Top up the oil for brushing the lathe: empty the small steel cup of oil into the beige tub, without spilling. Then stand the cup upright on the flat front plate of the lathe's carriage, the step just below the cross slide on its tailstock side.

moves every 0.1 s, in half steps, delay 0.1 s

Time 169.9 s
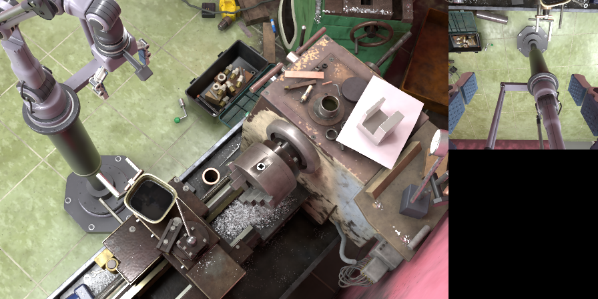C568 R450763398500600499429499430106

hold
R507502500499500498500
R519504500498498497500
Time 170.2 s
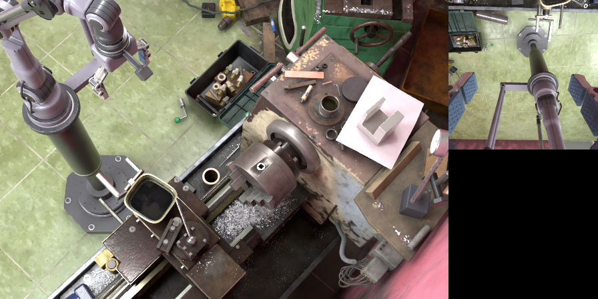C568 R450763398500600499429500430106

R540510501495494491500
R565516502492490486500
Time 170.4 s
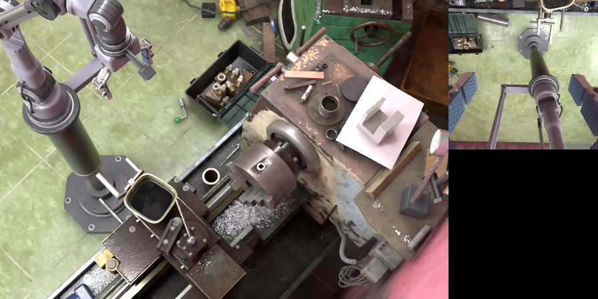C568 R455764398504600497430500429106

R585520504490488483500
R598522503488486481500
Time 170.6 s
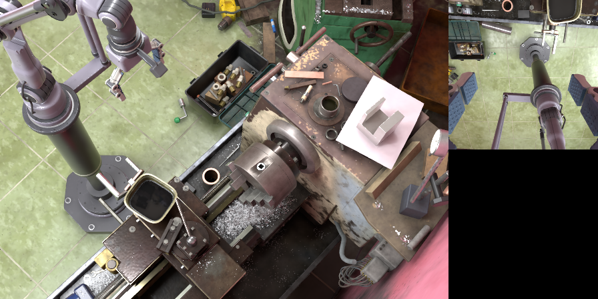C568 R461766398508600495433501426106

R605524503489486478500
R605524503488486477500
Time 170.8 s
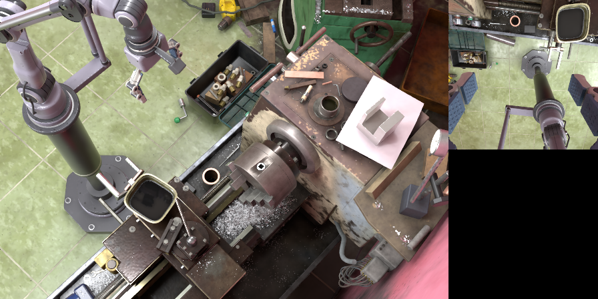C568 R475769399517598490438503422106

R605524503488486477500
R605524503488484477468
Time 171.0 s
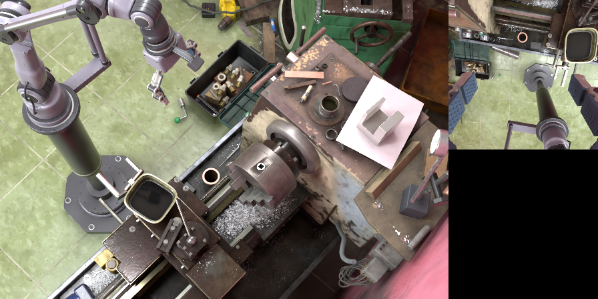C568 R484771399524596488441504419106

R605524503486484478500
R605522503486486478500
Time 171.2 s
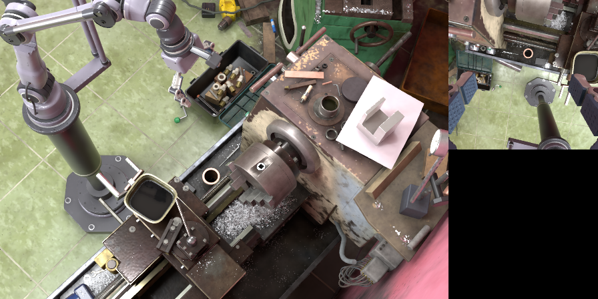C568 R495773400532593485446505416103

R605522503488486477500
R605524503488484477500
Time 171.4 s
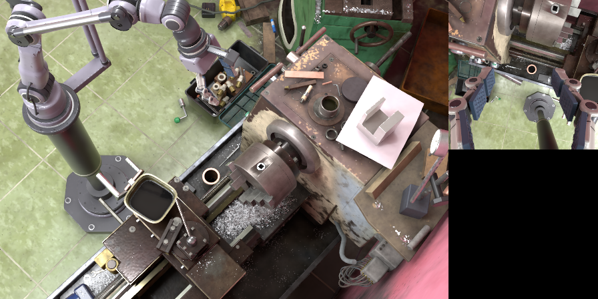C568 R507776400541590482451505413074

R605524503488484477500
R604522504488486477500
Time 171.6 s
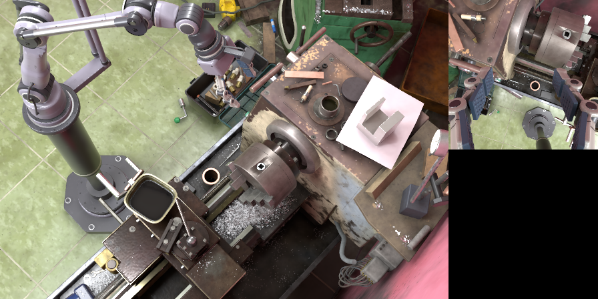C568 R518778401549585481457505410074

R603522503486486478500
R603522503486486478500
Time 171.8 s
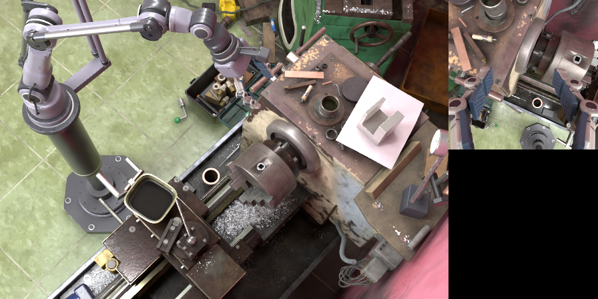C568 R532781401559578480464503407074

R595520502489486478500
R581518502491488482500
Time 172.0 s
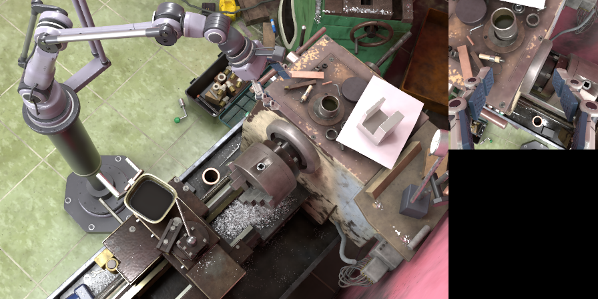C568 R541783402564574480468502405074

R559514501492492486500
R539508502495494491500
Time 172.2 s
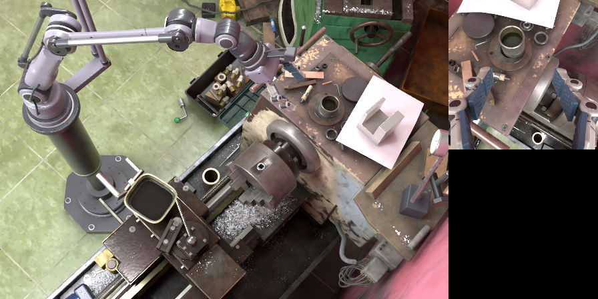C568 R550785402570569480472500404074

R520504502
R507500500
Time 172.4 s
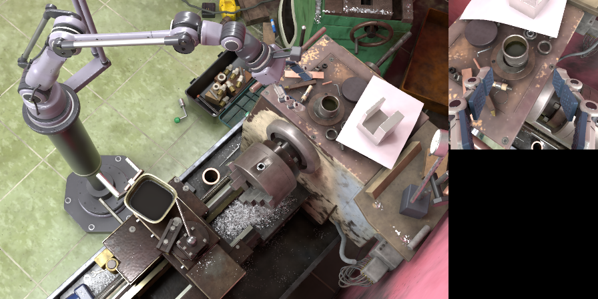C568 R552786402571567480473500404074

R500500500499500498500
hold
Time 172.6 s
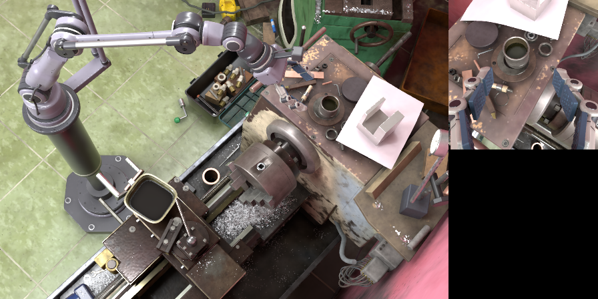C568 R553786402571567480474500404074

R500500500
hold
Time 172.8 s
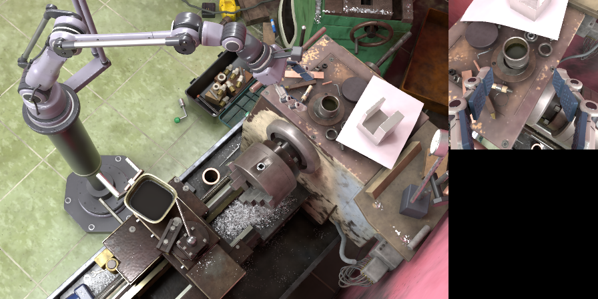C568 R553786402572567480474500404074

R506504501
R515512502
R530526503
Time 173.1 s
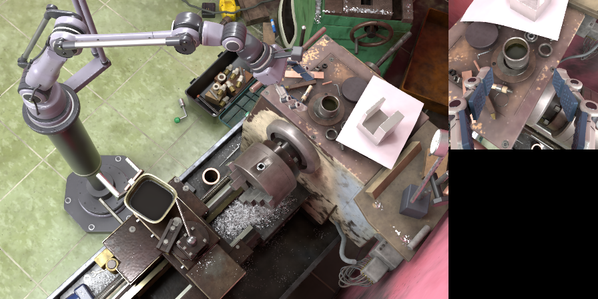C568 R553786402572567480474500404074

R548542501
R553548498
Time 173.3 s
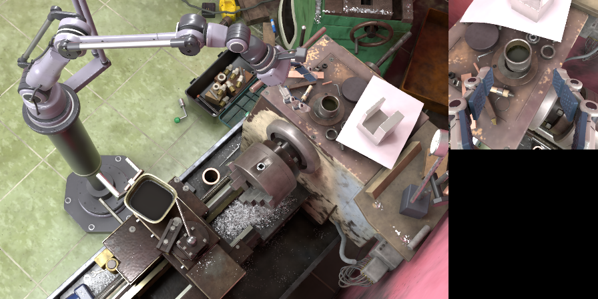C568 R556789402572567480474500404074

R551546495
R542540493
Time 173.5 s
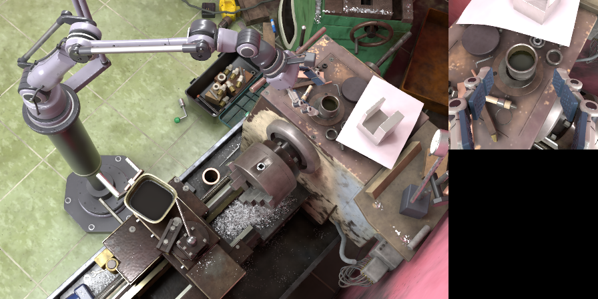C568 R563795402572567480474499404074

R534530491
R524522493
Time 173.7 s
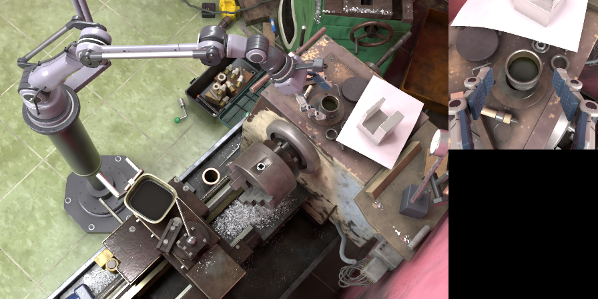C568 R567798402572567480474499404074

R516514495
R508508498
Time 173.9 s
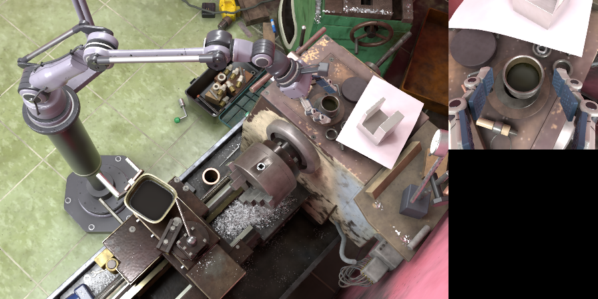C568 R570801401572567480474500404074

hold
R500500500502500499460
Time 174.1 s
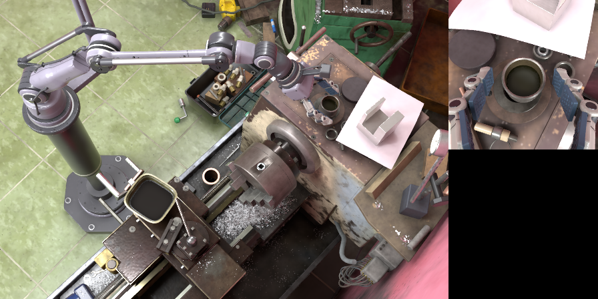C568 R571802400572567480474500404074

R500500500502500499460
R500500500500500500460
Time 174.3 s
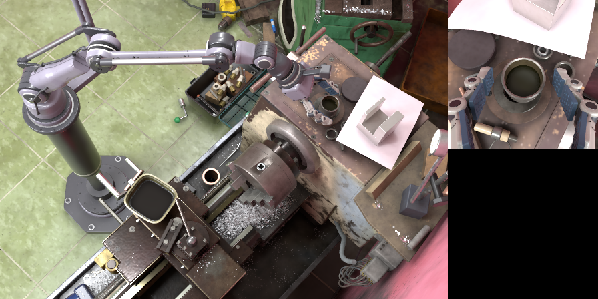C568 R571802401572567480474500404074

R500500500500500500460
R501500502500500500490
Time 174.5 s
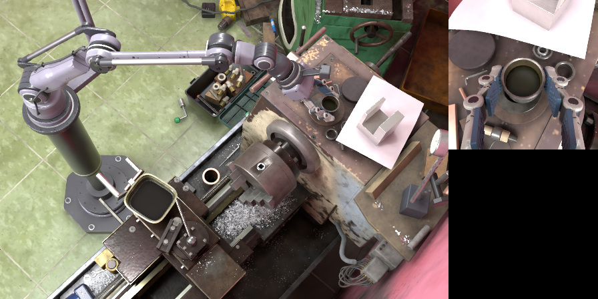C568 R571802400572567480473500404046

R500494500500500500490
R498486501500500500490
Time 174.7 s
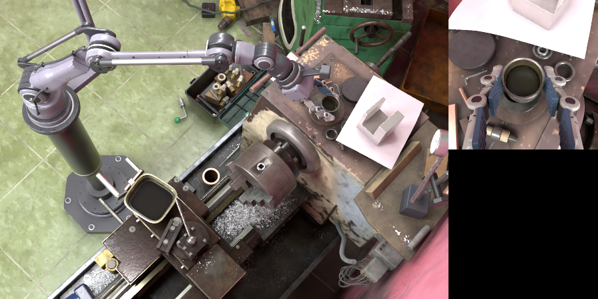C568 R571802400572567480473500404046

R493474500
R486464499
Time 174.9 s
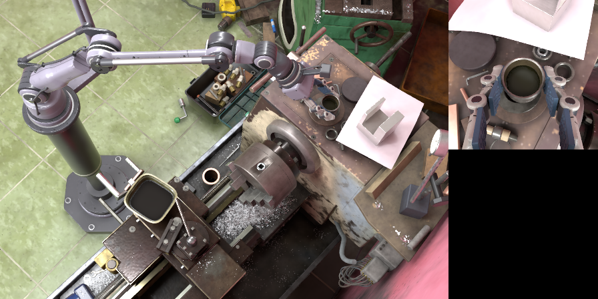C568 R570800401572567480473500404046

R483466499
R483476499
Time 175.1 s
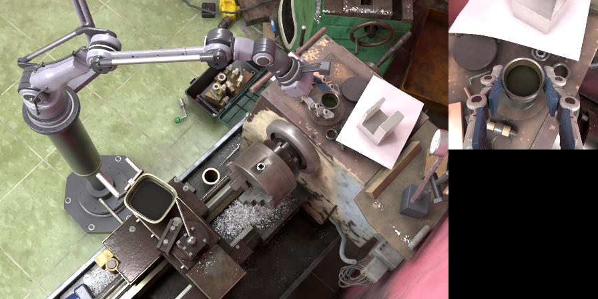C568 R569796400572567480473500404046

R487486498
hold
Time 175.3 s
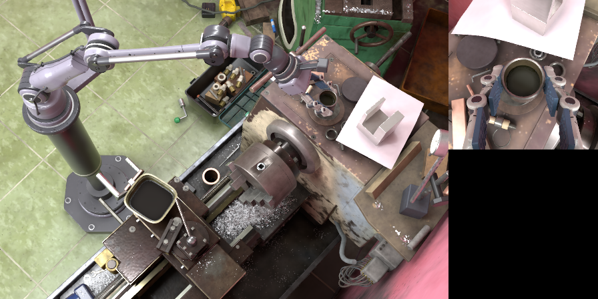C568 R567794400572567480473500404046

hold
hold
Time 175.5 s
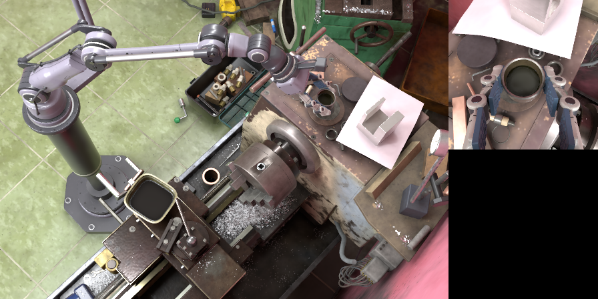C568 R567794400572567480473500404046

hold
hold
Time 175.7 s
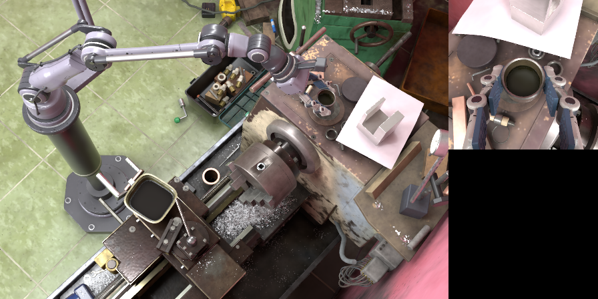C568 R567794400572567480473500404046

R493500500500502500500
R485500498500506500500
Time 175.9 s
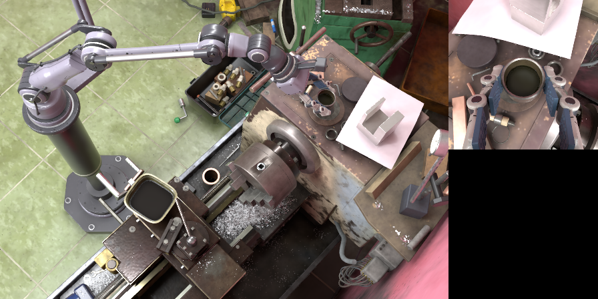C568 R567794400572567480473500404046

R470498493500512500500
R454498491500518500500
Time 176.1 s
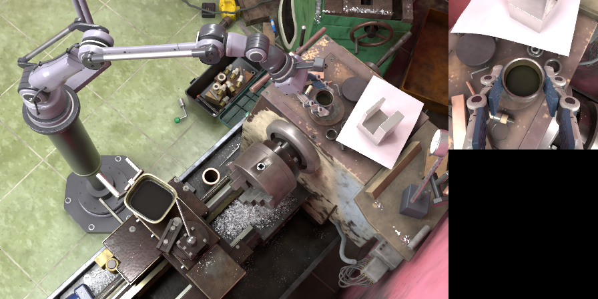C568 R565794400572567479471500404046

R435498486501524502500
R419500482499530503500
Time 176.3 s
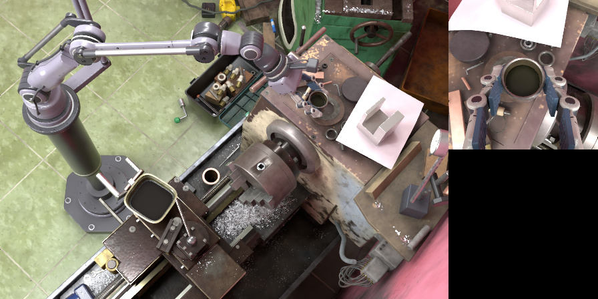C568 R559794399570567473463500407046

R405502476498534501500
R399504473500536500500
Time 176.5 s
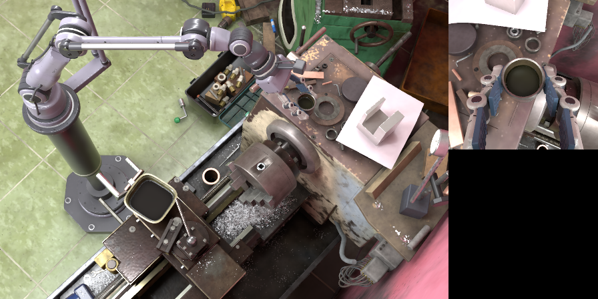C568 R552794397567567467456500410046

R395508471501536502500
R394512469499538503500
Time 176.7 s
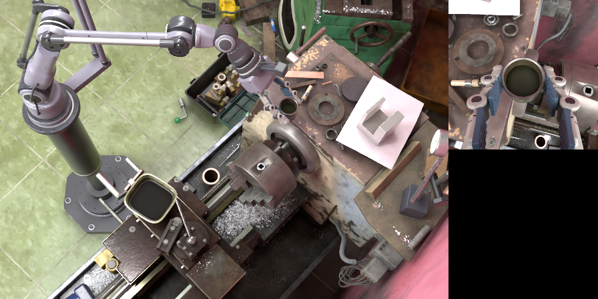C568 R541794394562567459444500417046

R396514468498538501500
R397518467500536500500
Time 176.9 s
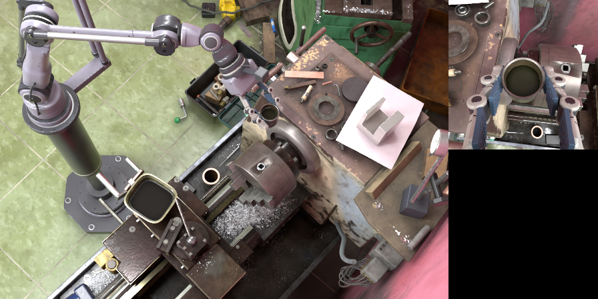C568 R527796390554567448431500428046

R399524466501536502500
R401528465501536502500
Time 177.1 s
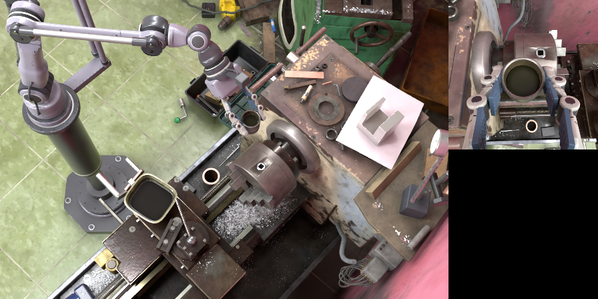C568 R516798386547566442422500437046

R401532465501536502500
R403536464501536502500
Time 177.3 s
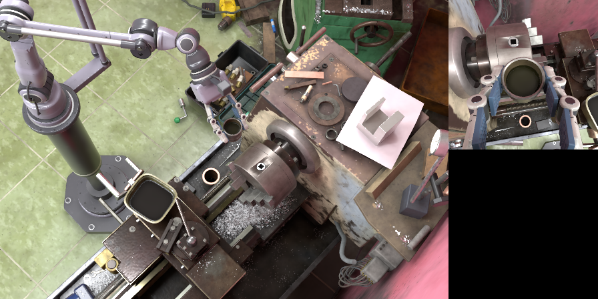C568 R505801382539567437414501448046

R406542461499538503500
R410548461498538501500
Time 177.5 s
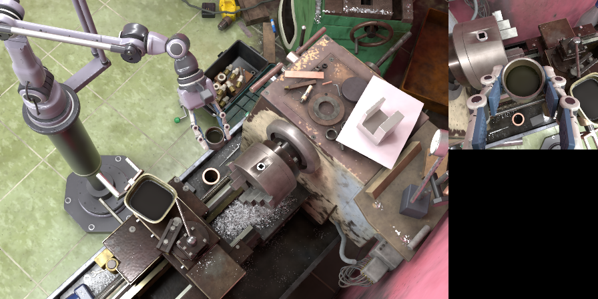C568 R495806378530567432408500460046

R414554463500538500500
R419560463501538502500
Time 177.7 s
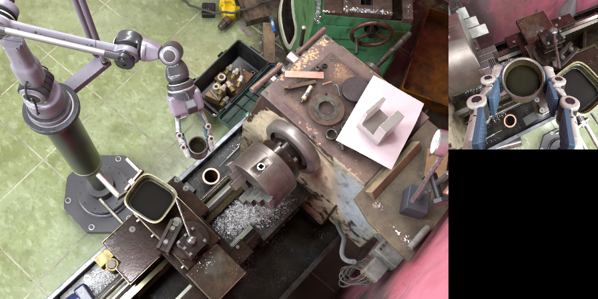C568 R488810375522567429405500470046

R425566462501536502500
R432570462501536502500
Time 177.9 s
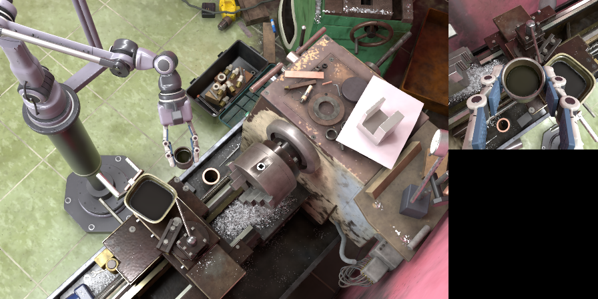C568 R477818370509567426401500487046

R443568469501534502500
R454564474500530500500
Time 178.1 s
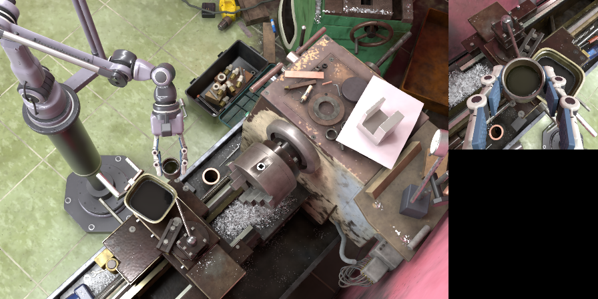C568 R471824367502567426400500497046

R467554480500522500500
R476544484501516502500
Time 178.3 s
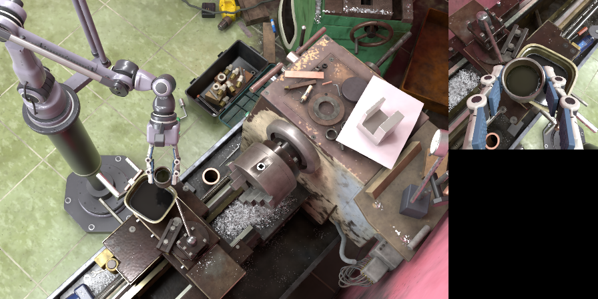C568 R466831364494567426400500509046

R487530490501512502500
R493518493500508500500
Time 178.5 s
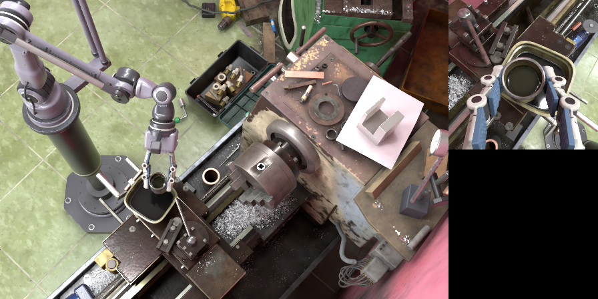C568 R463836362489567426401500515046

hold
hold
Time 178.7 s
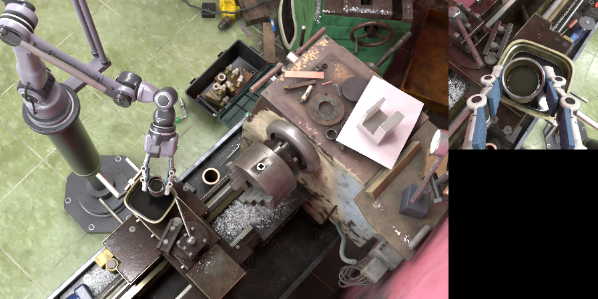C568 R462839361486567427402500519046

hold
hold
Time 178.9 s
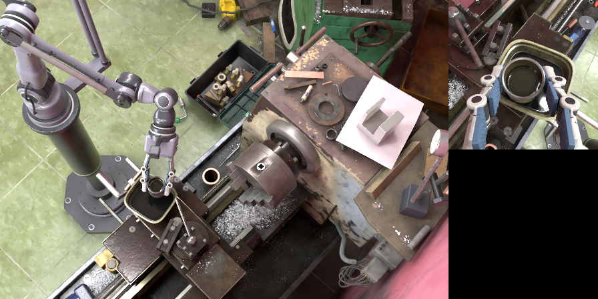C568 R462839361486567427402500519046

hold
R501498502505500497500
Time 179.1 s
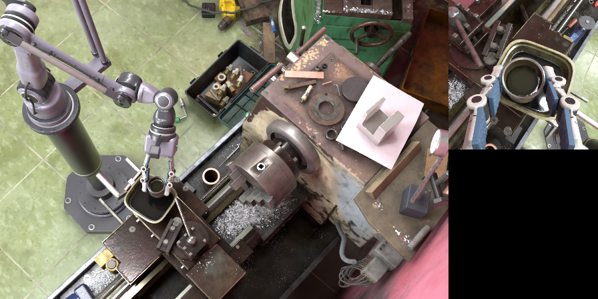C568 R462839361486567427402500518046

R501496502509500492500
R502494503513500487500
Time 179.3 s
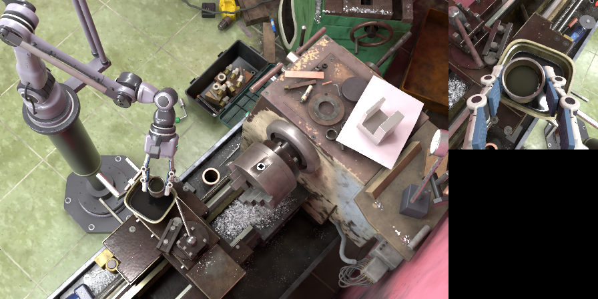C568 R463838361487569429402501518046

R502492503518500484500
R502492503523500481500
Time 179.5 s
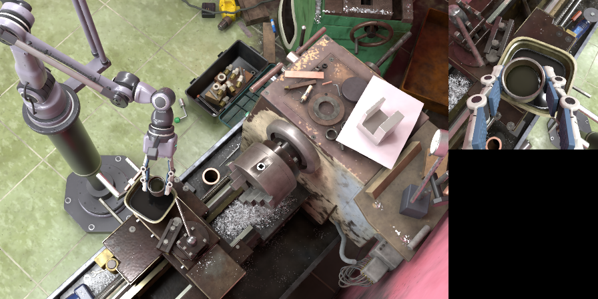C568 R463838361490572431402504519046

R502492503528500476500
R502494503527500474500
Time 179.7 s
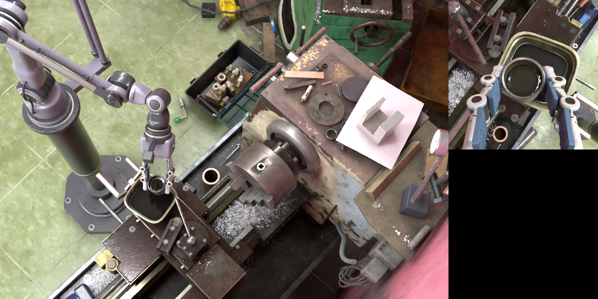C568 R463837362497580440402511519046

R502494503528500476500
R502494503528500476500
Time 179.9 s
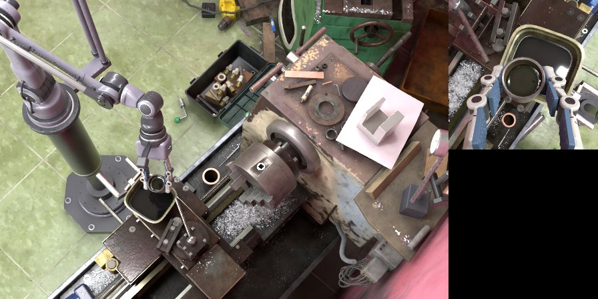C568 R463836362503584446404516521046

R501496502528500476500
R500498500528500476500
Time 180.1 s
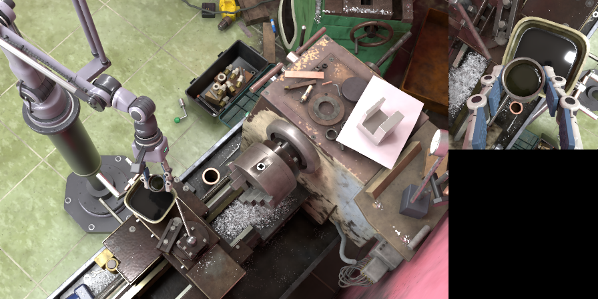C568 R463836362510589456405522523046

R500498500526500477500
R500498500526500477500
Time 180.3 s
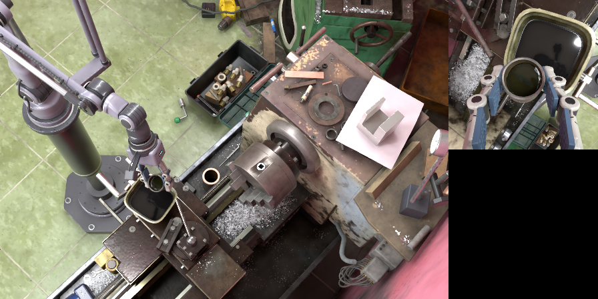C568 R463836362518592465407528525046

R500498500524500478500
R499498498524500478500
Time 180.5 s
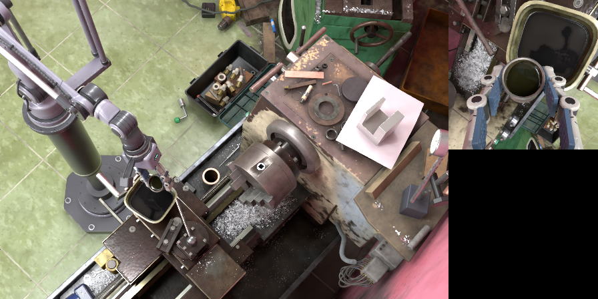C568 R463836362528593476411535529046

R499500498524500478500
R499500498524500478500
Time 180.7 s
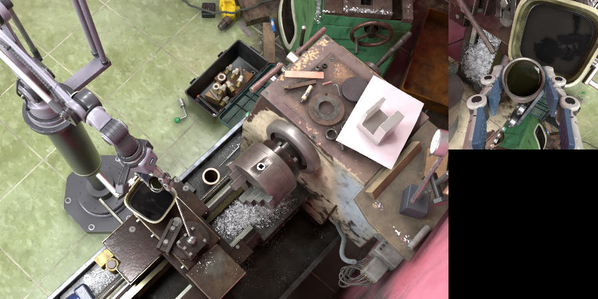C568 R463836362534592482413538532046

R499500498525500480500
R498502497525500480500
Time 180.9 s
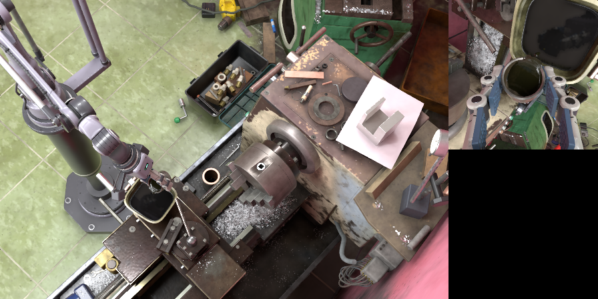C568 R463836362541591491416542535045

R498502497524500478500
R496502498524500478500
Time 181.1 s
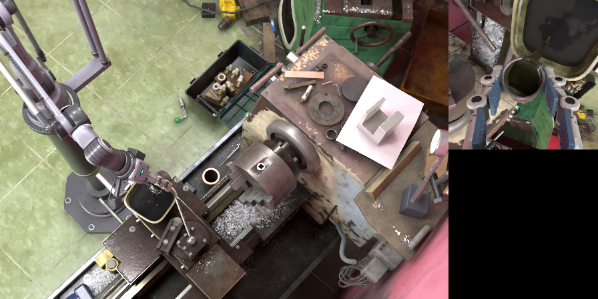C568 R463836361548588500419544539045

R496502498527500479500
R498502497529500478500
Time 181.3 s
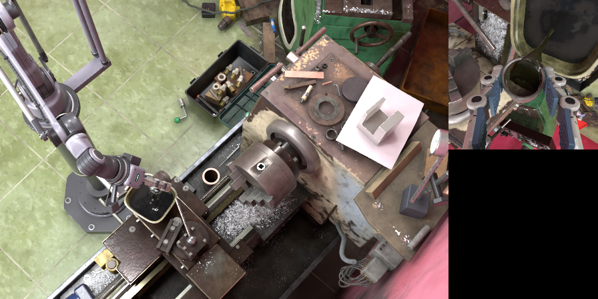C568 R462836361555583507423547543045

R497502495528500476500
R494502494528500476500
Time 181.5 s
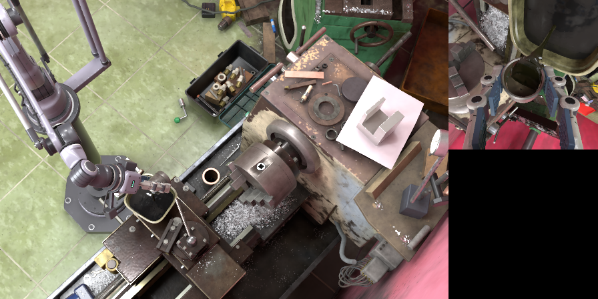C568 R462837361564575518429549550045

R494502494528500476500
R497502495526500477500
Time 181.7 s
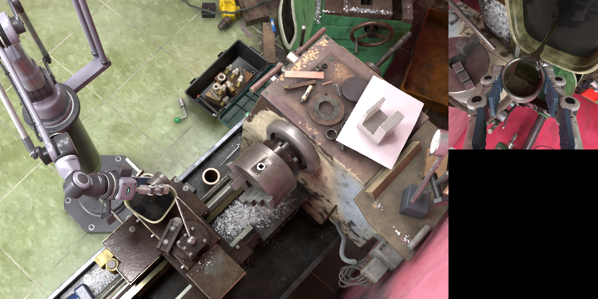C568 R461837360569569523432550554045

R495502496526500477500
R494500494525500480500
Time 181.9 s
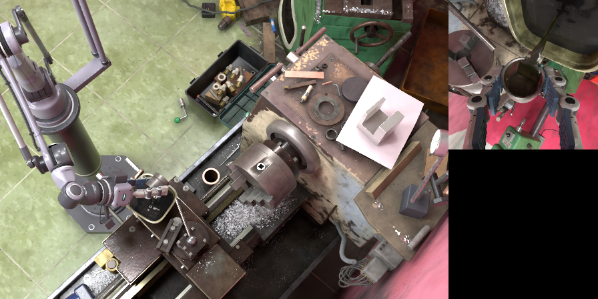C568 R461838359576557531438550560045

R494498494522500482500
R497498495518500484500
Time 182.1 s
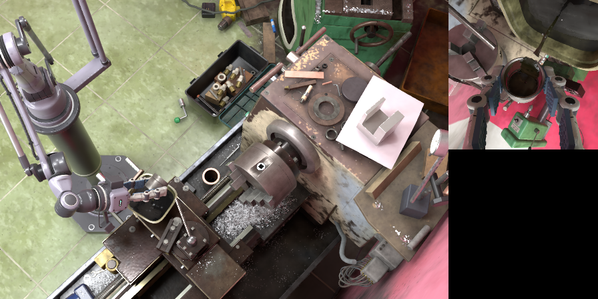C568 R460838359580548536442549565045

R498498497517500485500
R496498498514498489500
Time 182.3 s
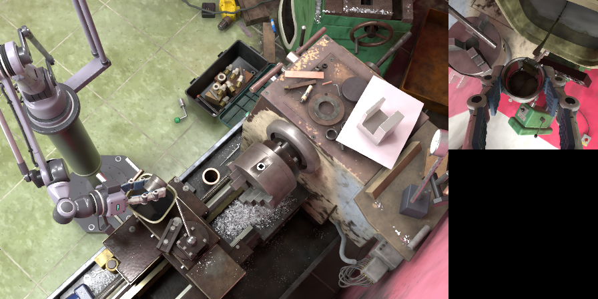C568 R460837358583541539444548568045

R496498498511498491500
R499498498509500492500
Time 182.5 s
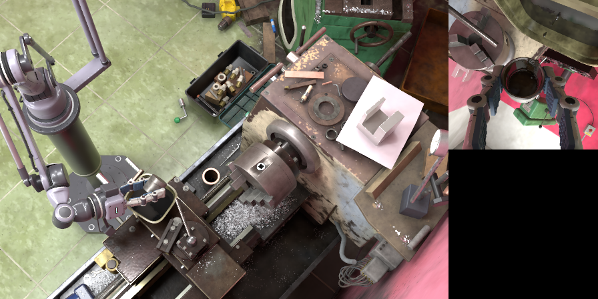C568 R460837358584537541446547570045

R499500498507500493500
R499500498507500493500
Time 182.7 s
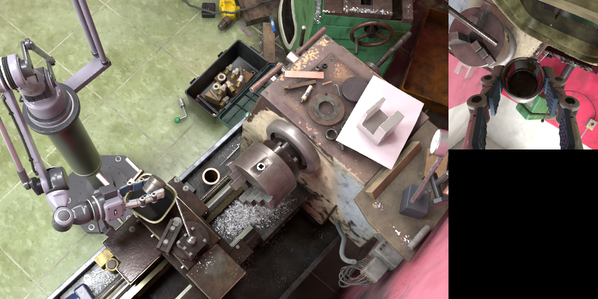C568 R460837358585533542447546571045

R499500498507500496500
R499500498507500496500
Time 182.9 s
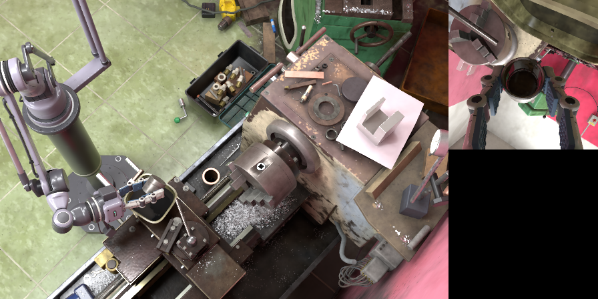C568 R459837358586529543448545572045

R499498498504500495500
R499498498504500495500
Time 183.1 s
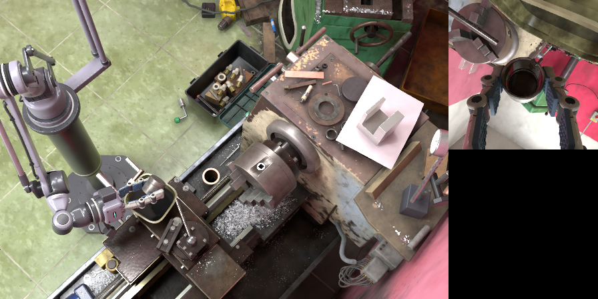C568 R459837358586527543449544574045

R500500500505500497500
R500500500505500497500
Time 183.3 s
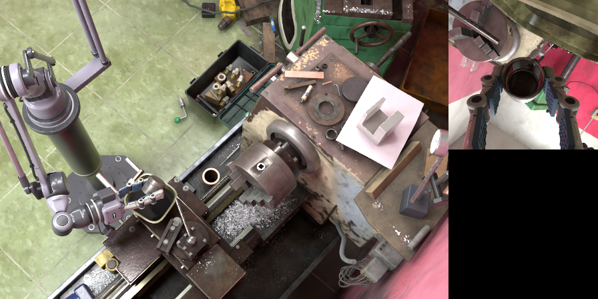C568 R459837357586525544450544574045

R499500498503500498500
hold
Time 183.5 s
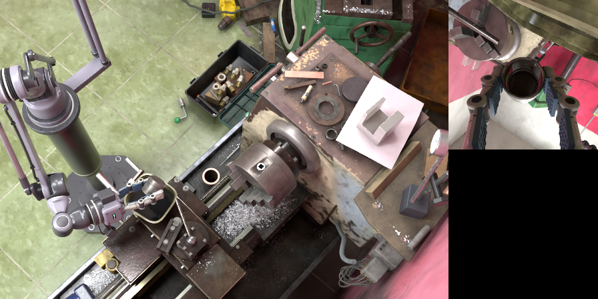C568 R459837357587523544450543575045

hold
hold
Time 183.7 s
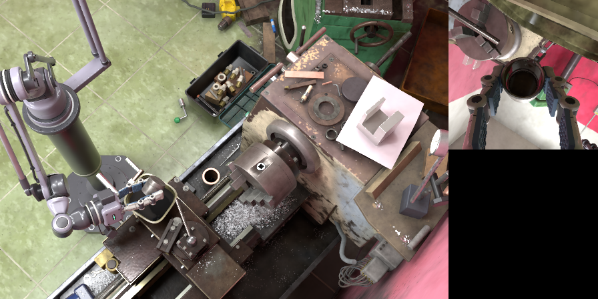C568 R459837357587523544450543575045

hold
R500498500494498499500
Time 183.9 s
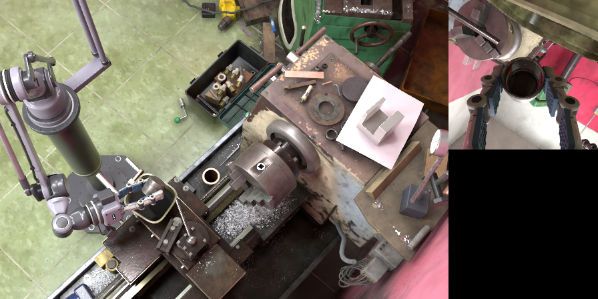C568 R459837357587523544450543575045

R500498500488496500500
R500500500479494504500
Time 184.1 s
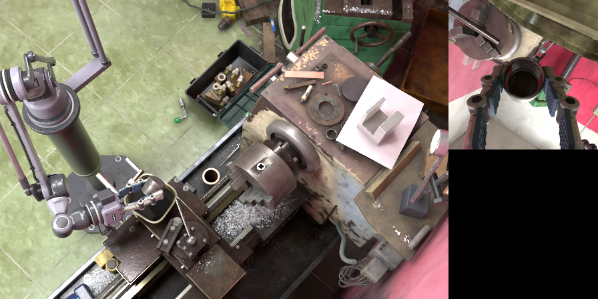C568 R459837357587523544450544574045

R500500500470492504500
R500498500465490505500
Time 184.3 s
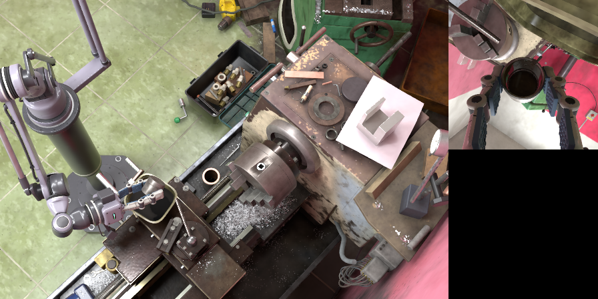C568 R459837357585527545448549570045

R502498499465490505500
R502498499464490503500
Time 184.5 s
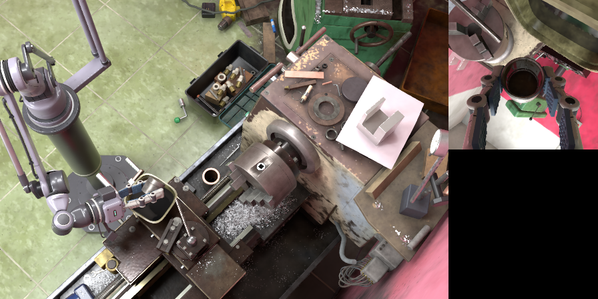C568 R459837357582537543443558558045

R502498499463488504500
R500498500464488506500
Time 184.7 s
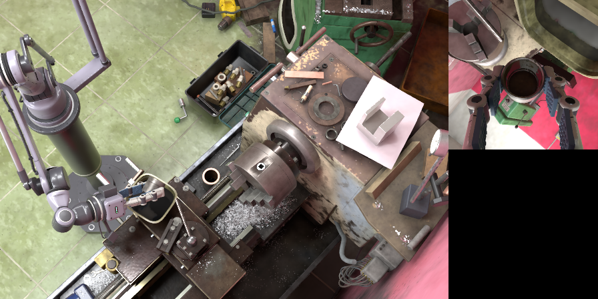C568 R459837357581542542441563551045

R500498500464490506500
R500496500463490504500
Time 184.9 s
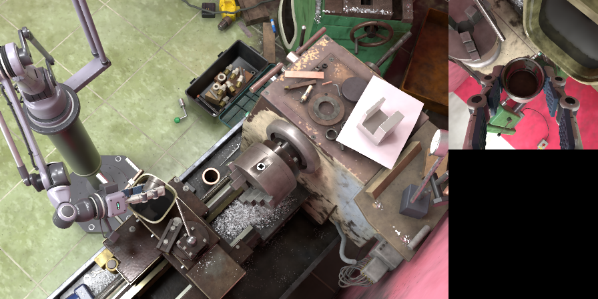C568 R459837357577549539437568538045

R502496499463488504500
R502498499465488505500
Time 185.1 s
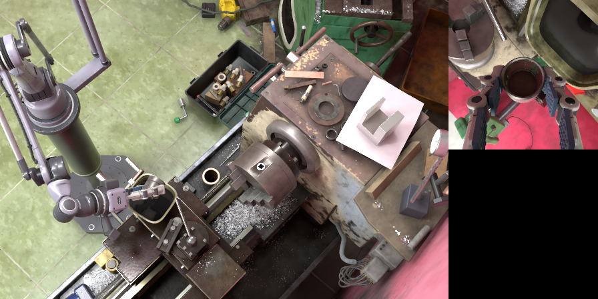C568 R459836357575556535435571526045

R500498500465490505500
R501498502463490504500
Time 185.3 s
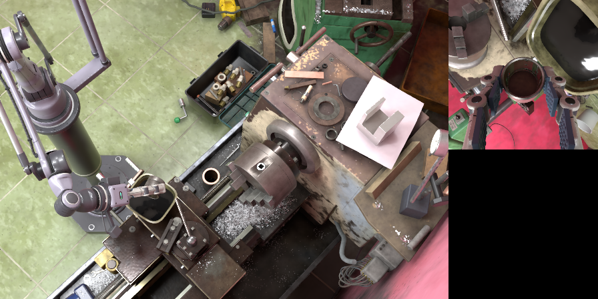C568 R459836357572562531432573513045

R501498502463490504500
R500498500464490506500
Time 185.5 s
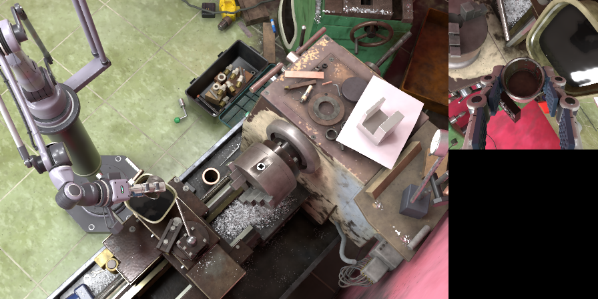C568 R459836357570567524431572500045

R499498498464488506500
R496496493463488504500
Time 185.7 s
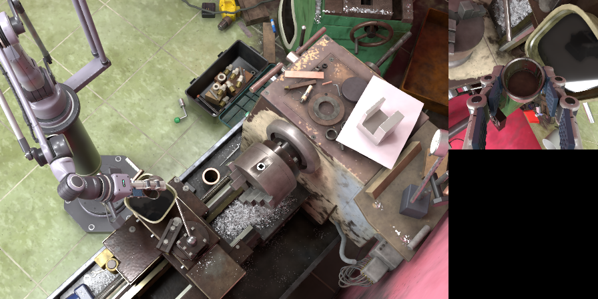C568 R459836357567573516429569484045

R491496485464490503500
R481496472465490505500
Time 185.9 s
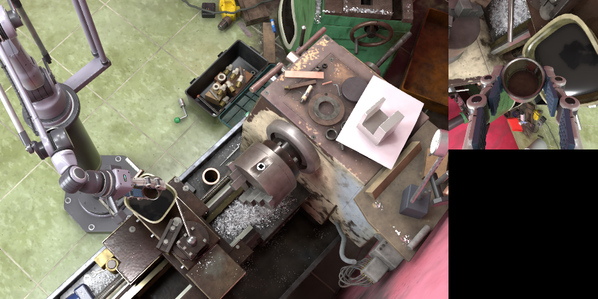C568 R459835356566575510429566474045

R472494458464488506500
R465496444463488504500
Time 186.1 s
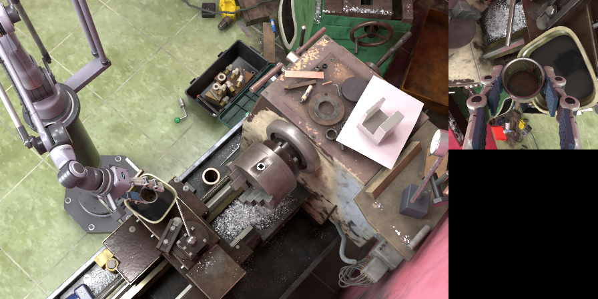C568 R456835353564577501429559460045

R462500434463490504500
R464508426464490506500
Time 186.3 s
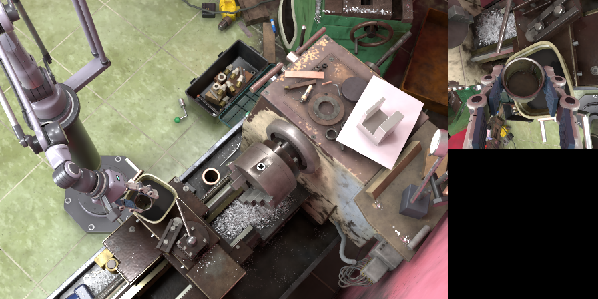C568 R454835348563578495430553452045

R465518423462490507500
R467532424463490504500
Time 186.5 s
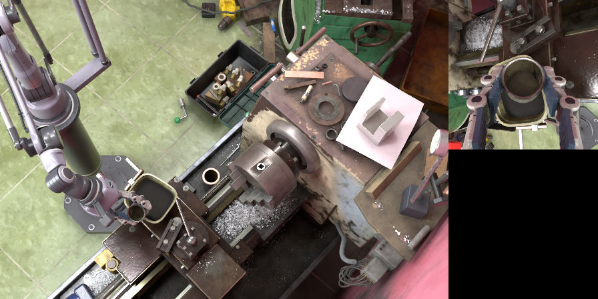C568 R449836338561578485432542440045

R474546431463488504500
R482562448464488506500
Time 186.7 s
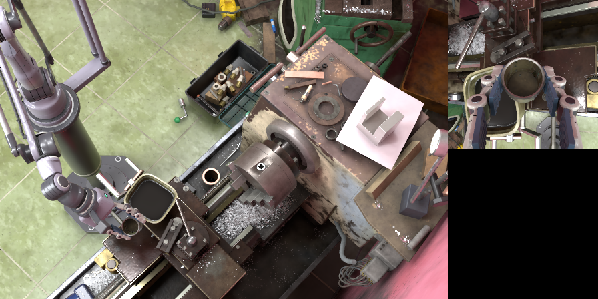C568 R445840330561576477434532432045

R487572463464490506500
R493574481465490505500
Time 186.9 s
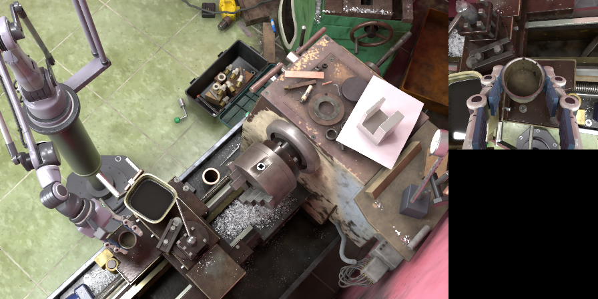C568 R444845325561574471436524427045

R496570490468492505500
R499558498477494505500
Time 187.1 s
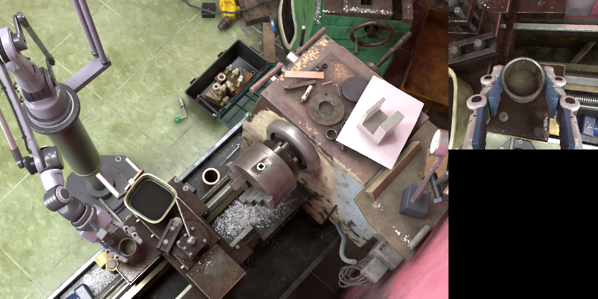C568 R443855323561569462439510421045

R498546501486496504500
R499536503
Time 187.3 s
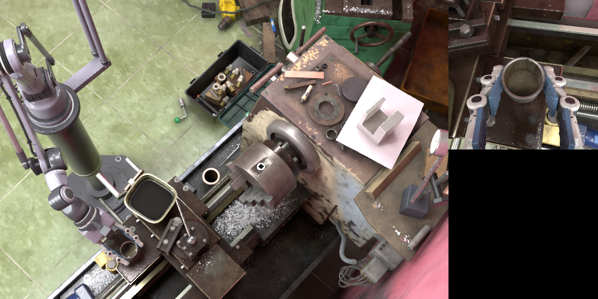C568 R443860322561567458440504420045

R501526502498498501500
R500518500
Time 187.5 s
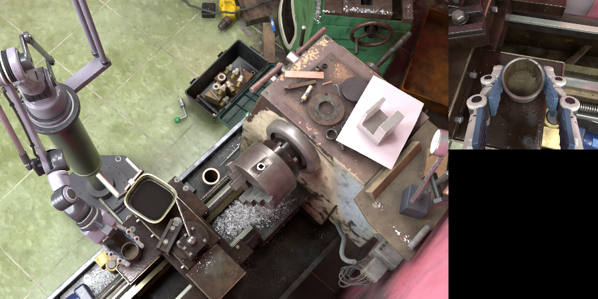C568 R443864322561567457441501419045

R500512500
R500508500
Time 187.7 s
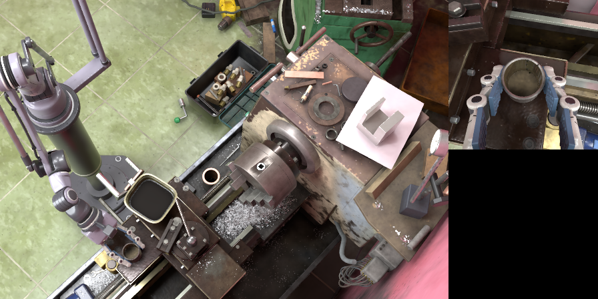C568 R443866322561567457442501419045

R500506500
hold
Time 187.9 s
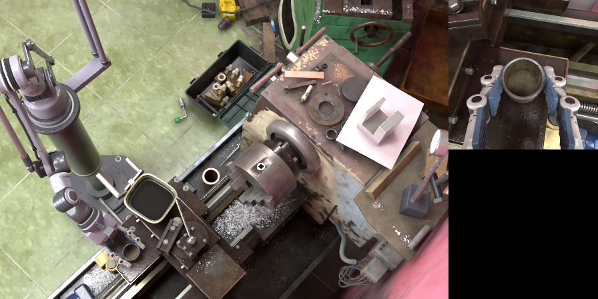C568 R443867322561567457442501419045

hold
R500502500500500500521
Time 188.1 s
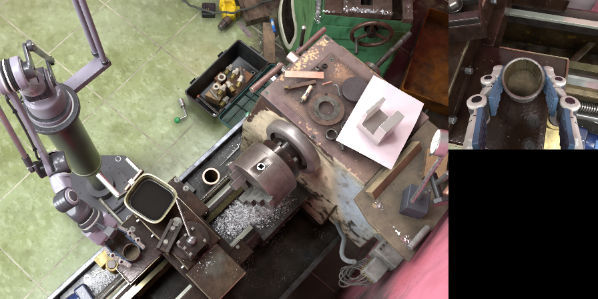C568 R443868322561567457442500419045

hold
hold
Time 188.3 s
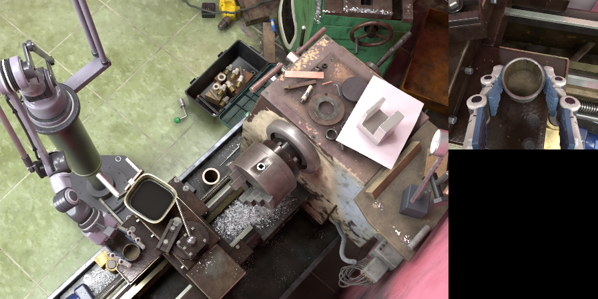C568 R443868323561567457442500419050

hold
R500498500
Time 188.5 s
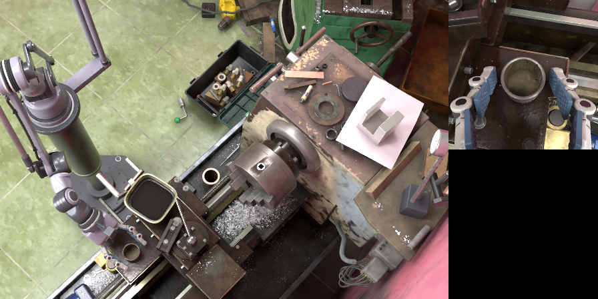C568 R443868322561567457442500419067

R497490502
R493480504
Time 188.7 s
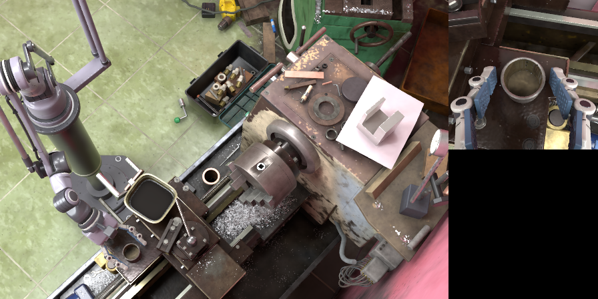C568 R443868322561567457442500419067

R485462509
R479444515
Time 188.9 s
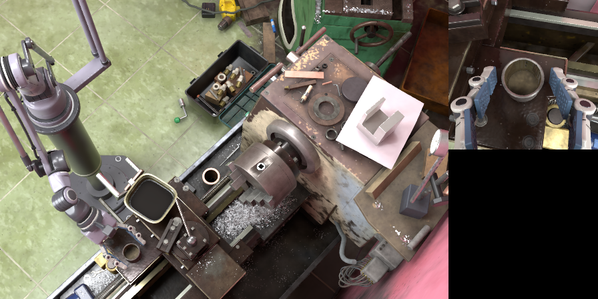C568 R442866323561567457442501419067

R473426521
R469414522
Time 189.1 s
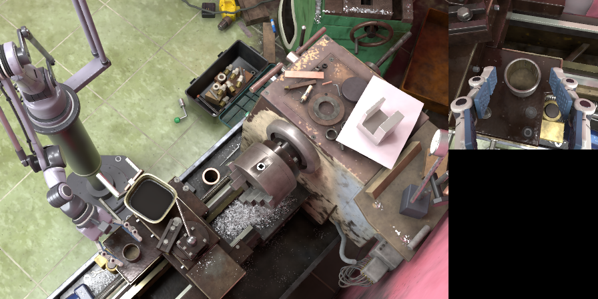C568 R440860324561567457442500419067

R470418521
R475430517500500500540
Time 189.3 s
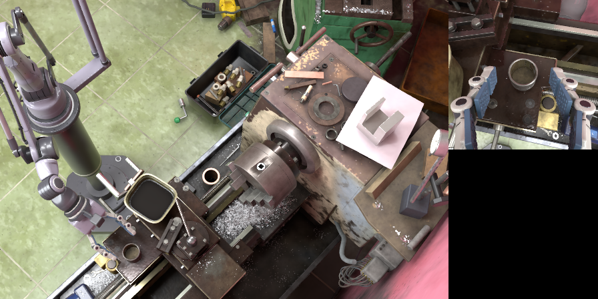C568 R436848328560567457442501419067

R484450512
R491468508
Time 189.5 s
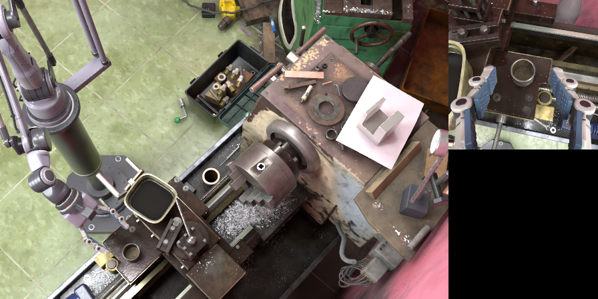C568 R433841329560568457442500419067

R495484503
hold
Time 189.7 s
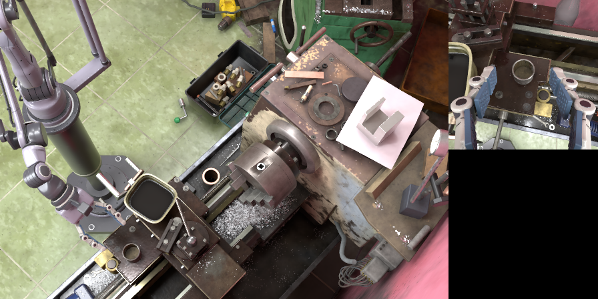C568 R433839330560567457442500419068

hold
hold
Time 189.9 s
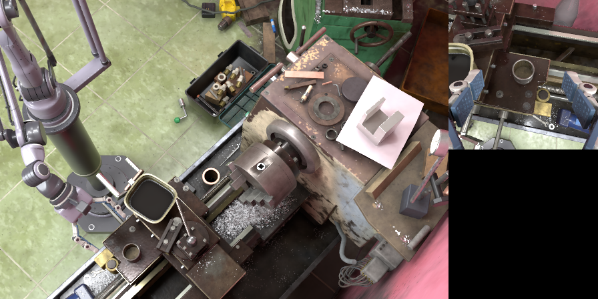C568 R432839330560567457442501419106

hold
hold
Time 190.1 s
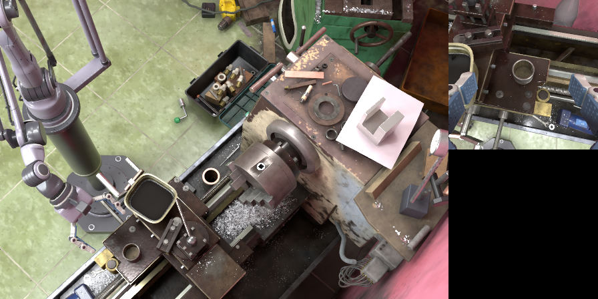C568 R432839330560567457442501419106

hold
hold
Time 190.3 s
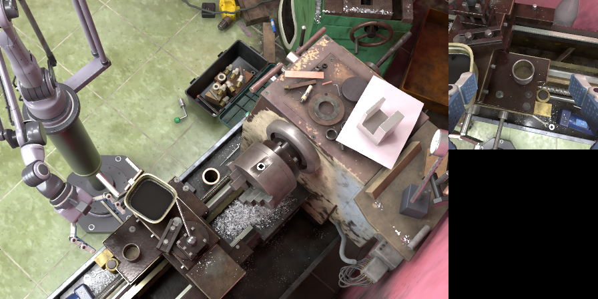C568 R432839330560567457442501419106

hold
hold
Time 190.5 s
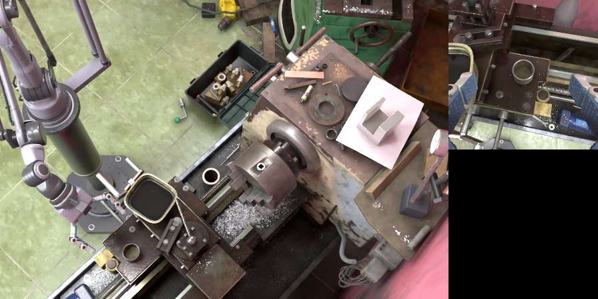C568 R432839330560567457442501419106

hold
hold
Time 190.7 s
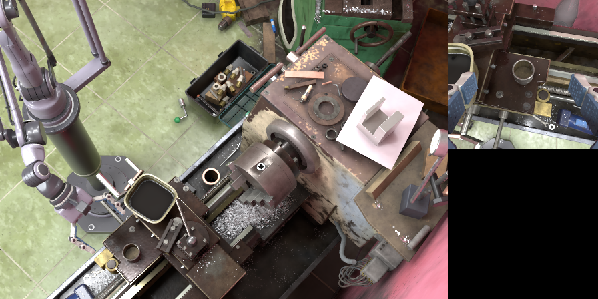C568 R432839330560567457442501419106

hold
hold
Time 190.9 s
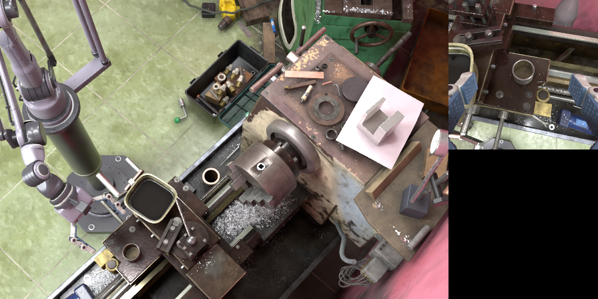C568 R432839330560567457442501419106

hold
hold
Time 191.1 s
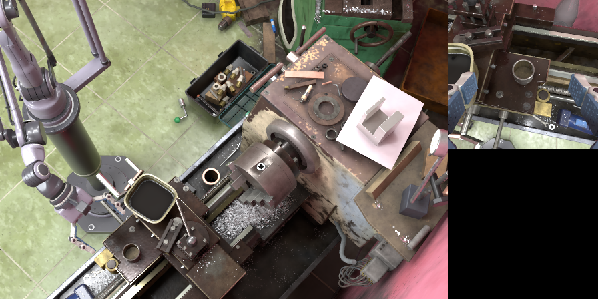C568 R432839330560567457442501419106

hold
hold
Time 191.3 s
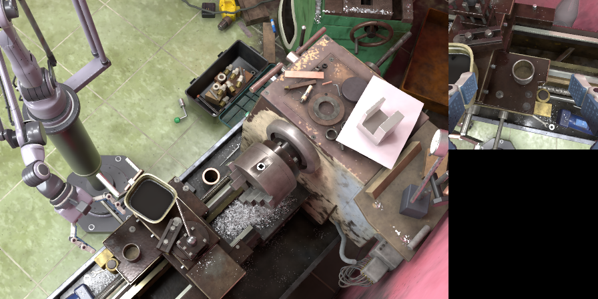C568 R432839330560567457442501419106

hold
hold
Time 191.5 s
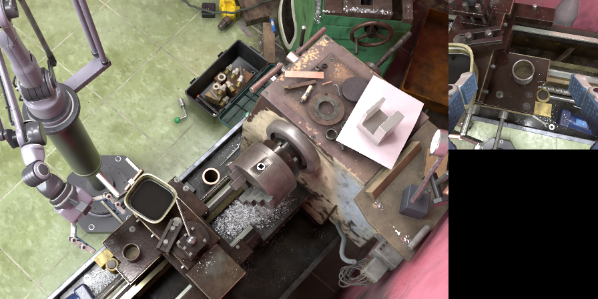C568 R432839330560567457442501419106

done
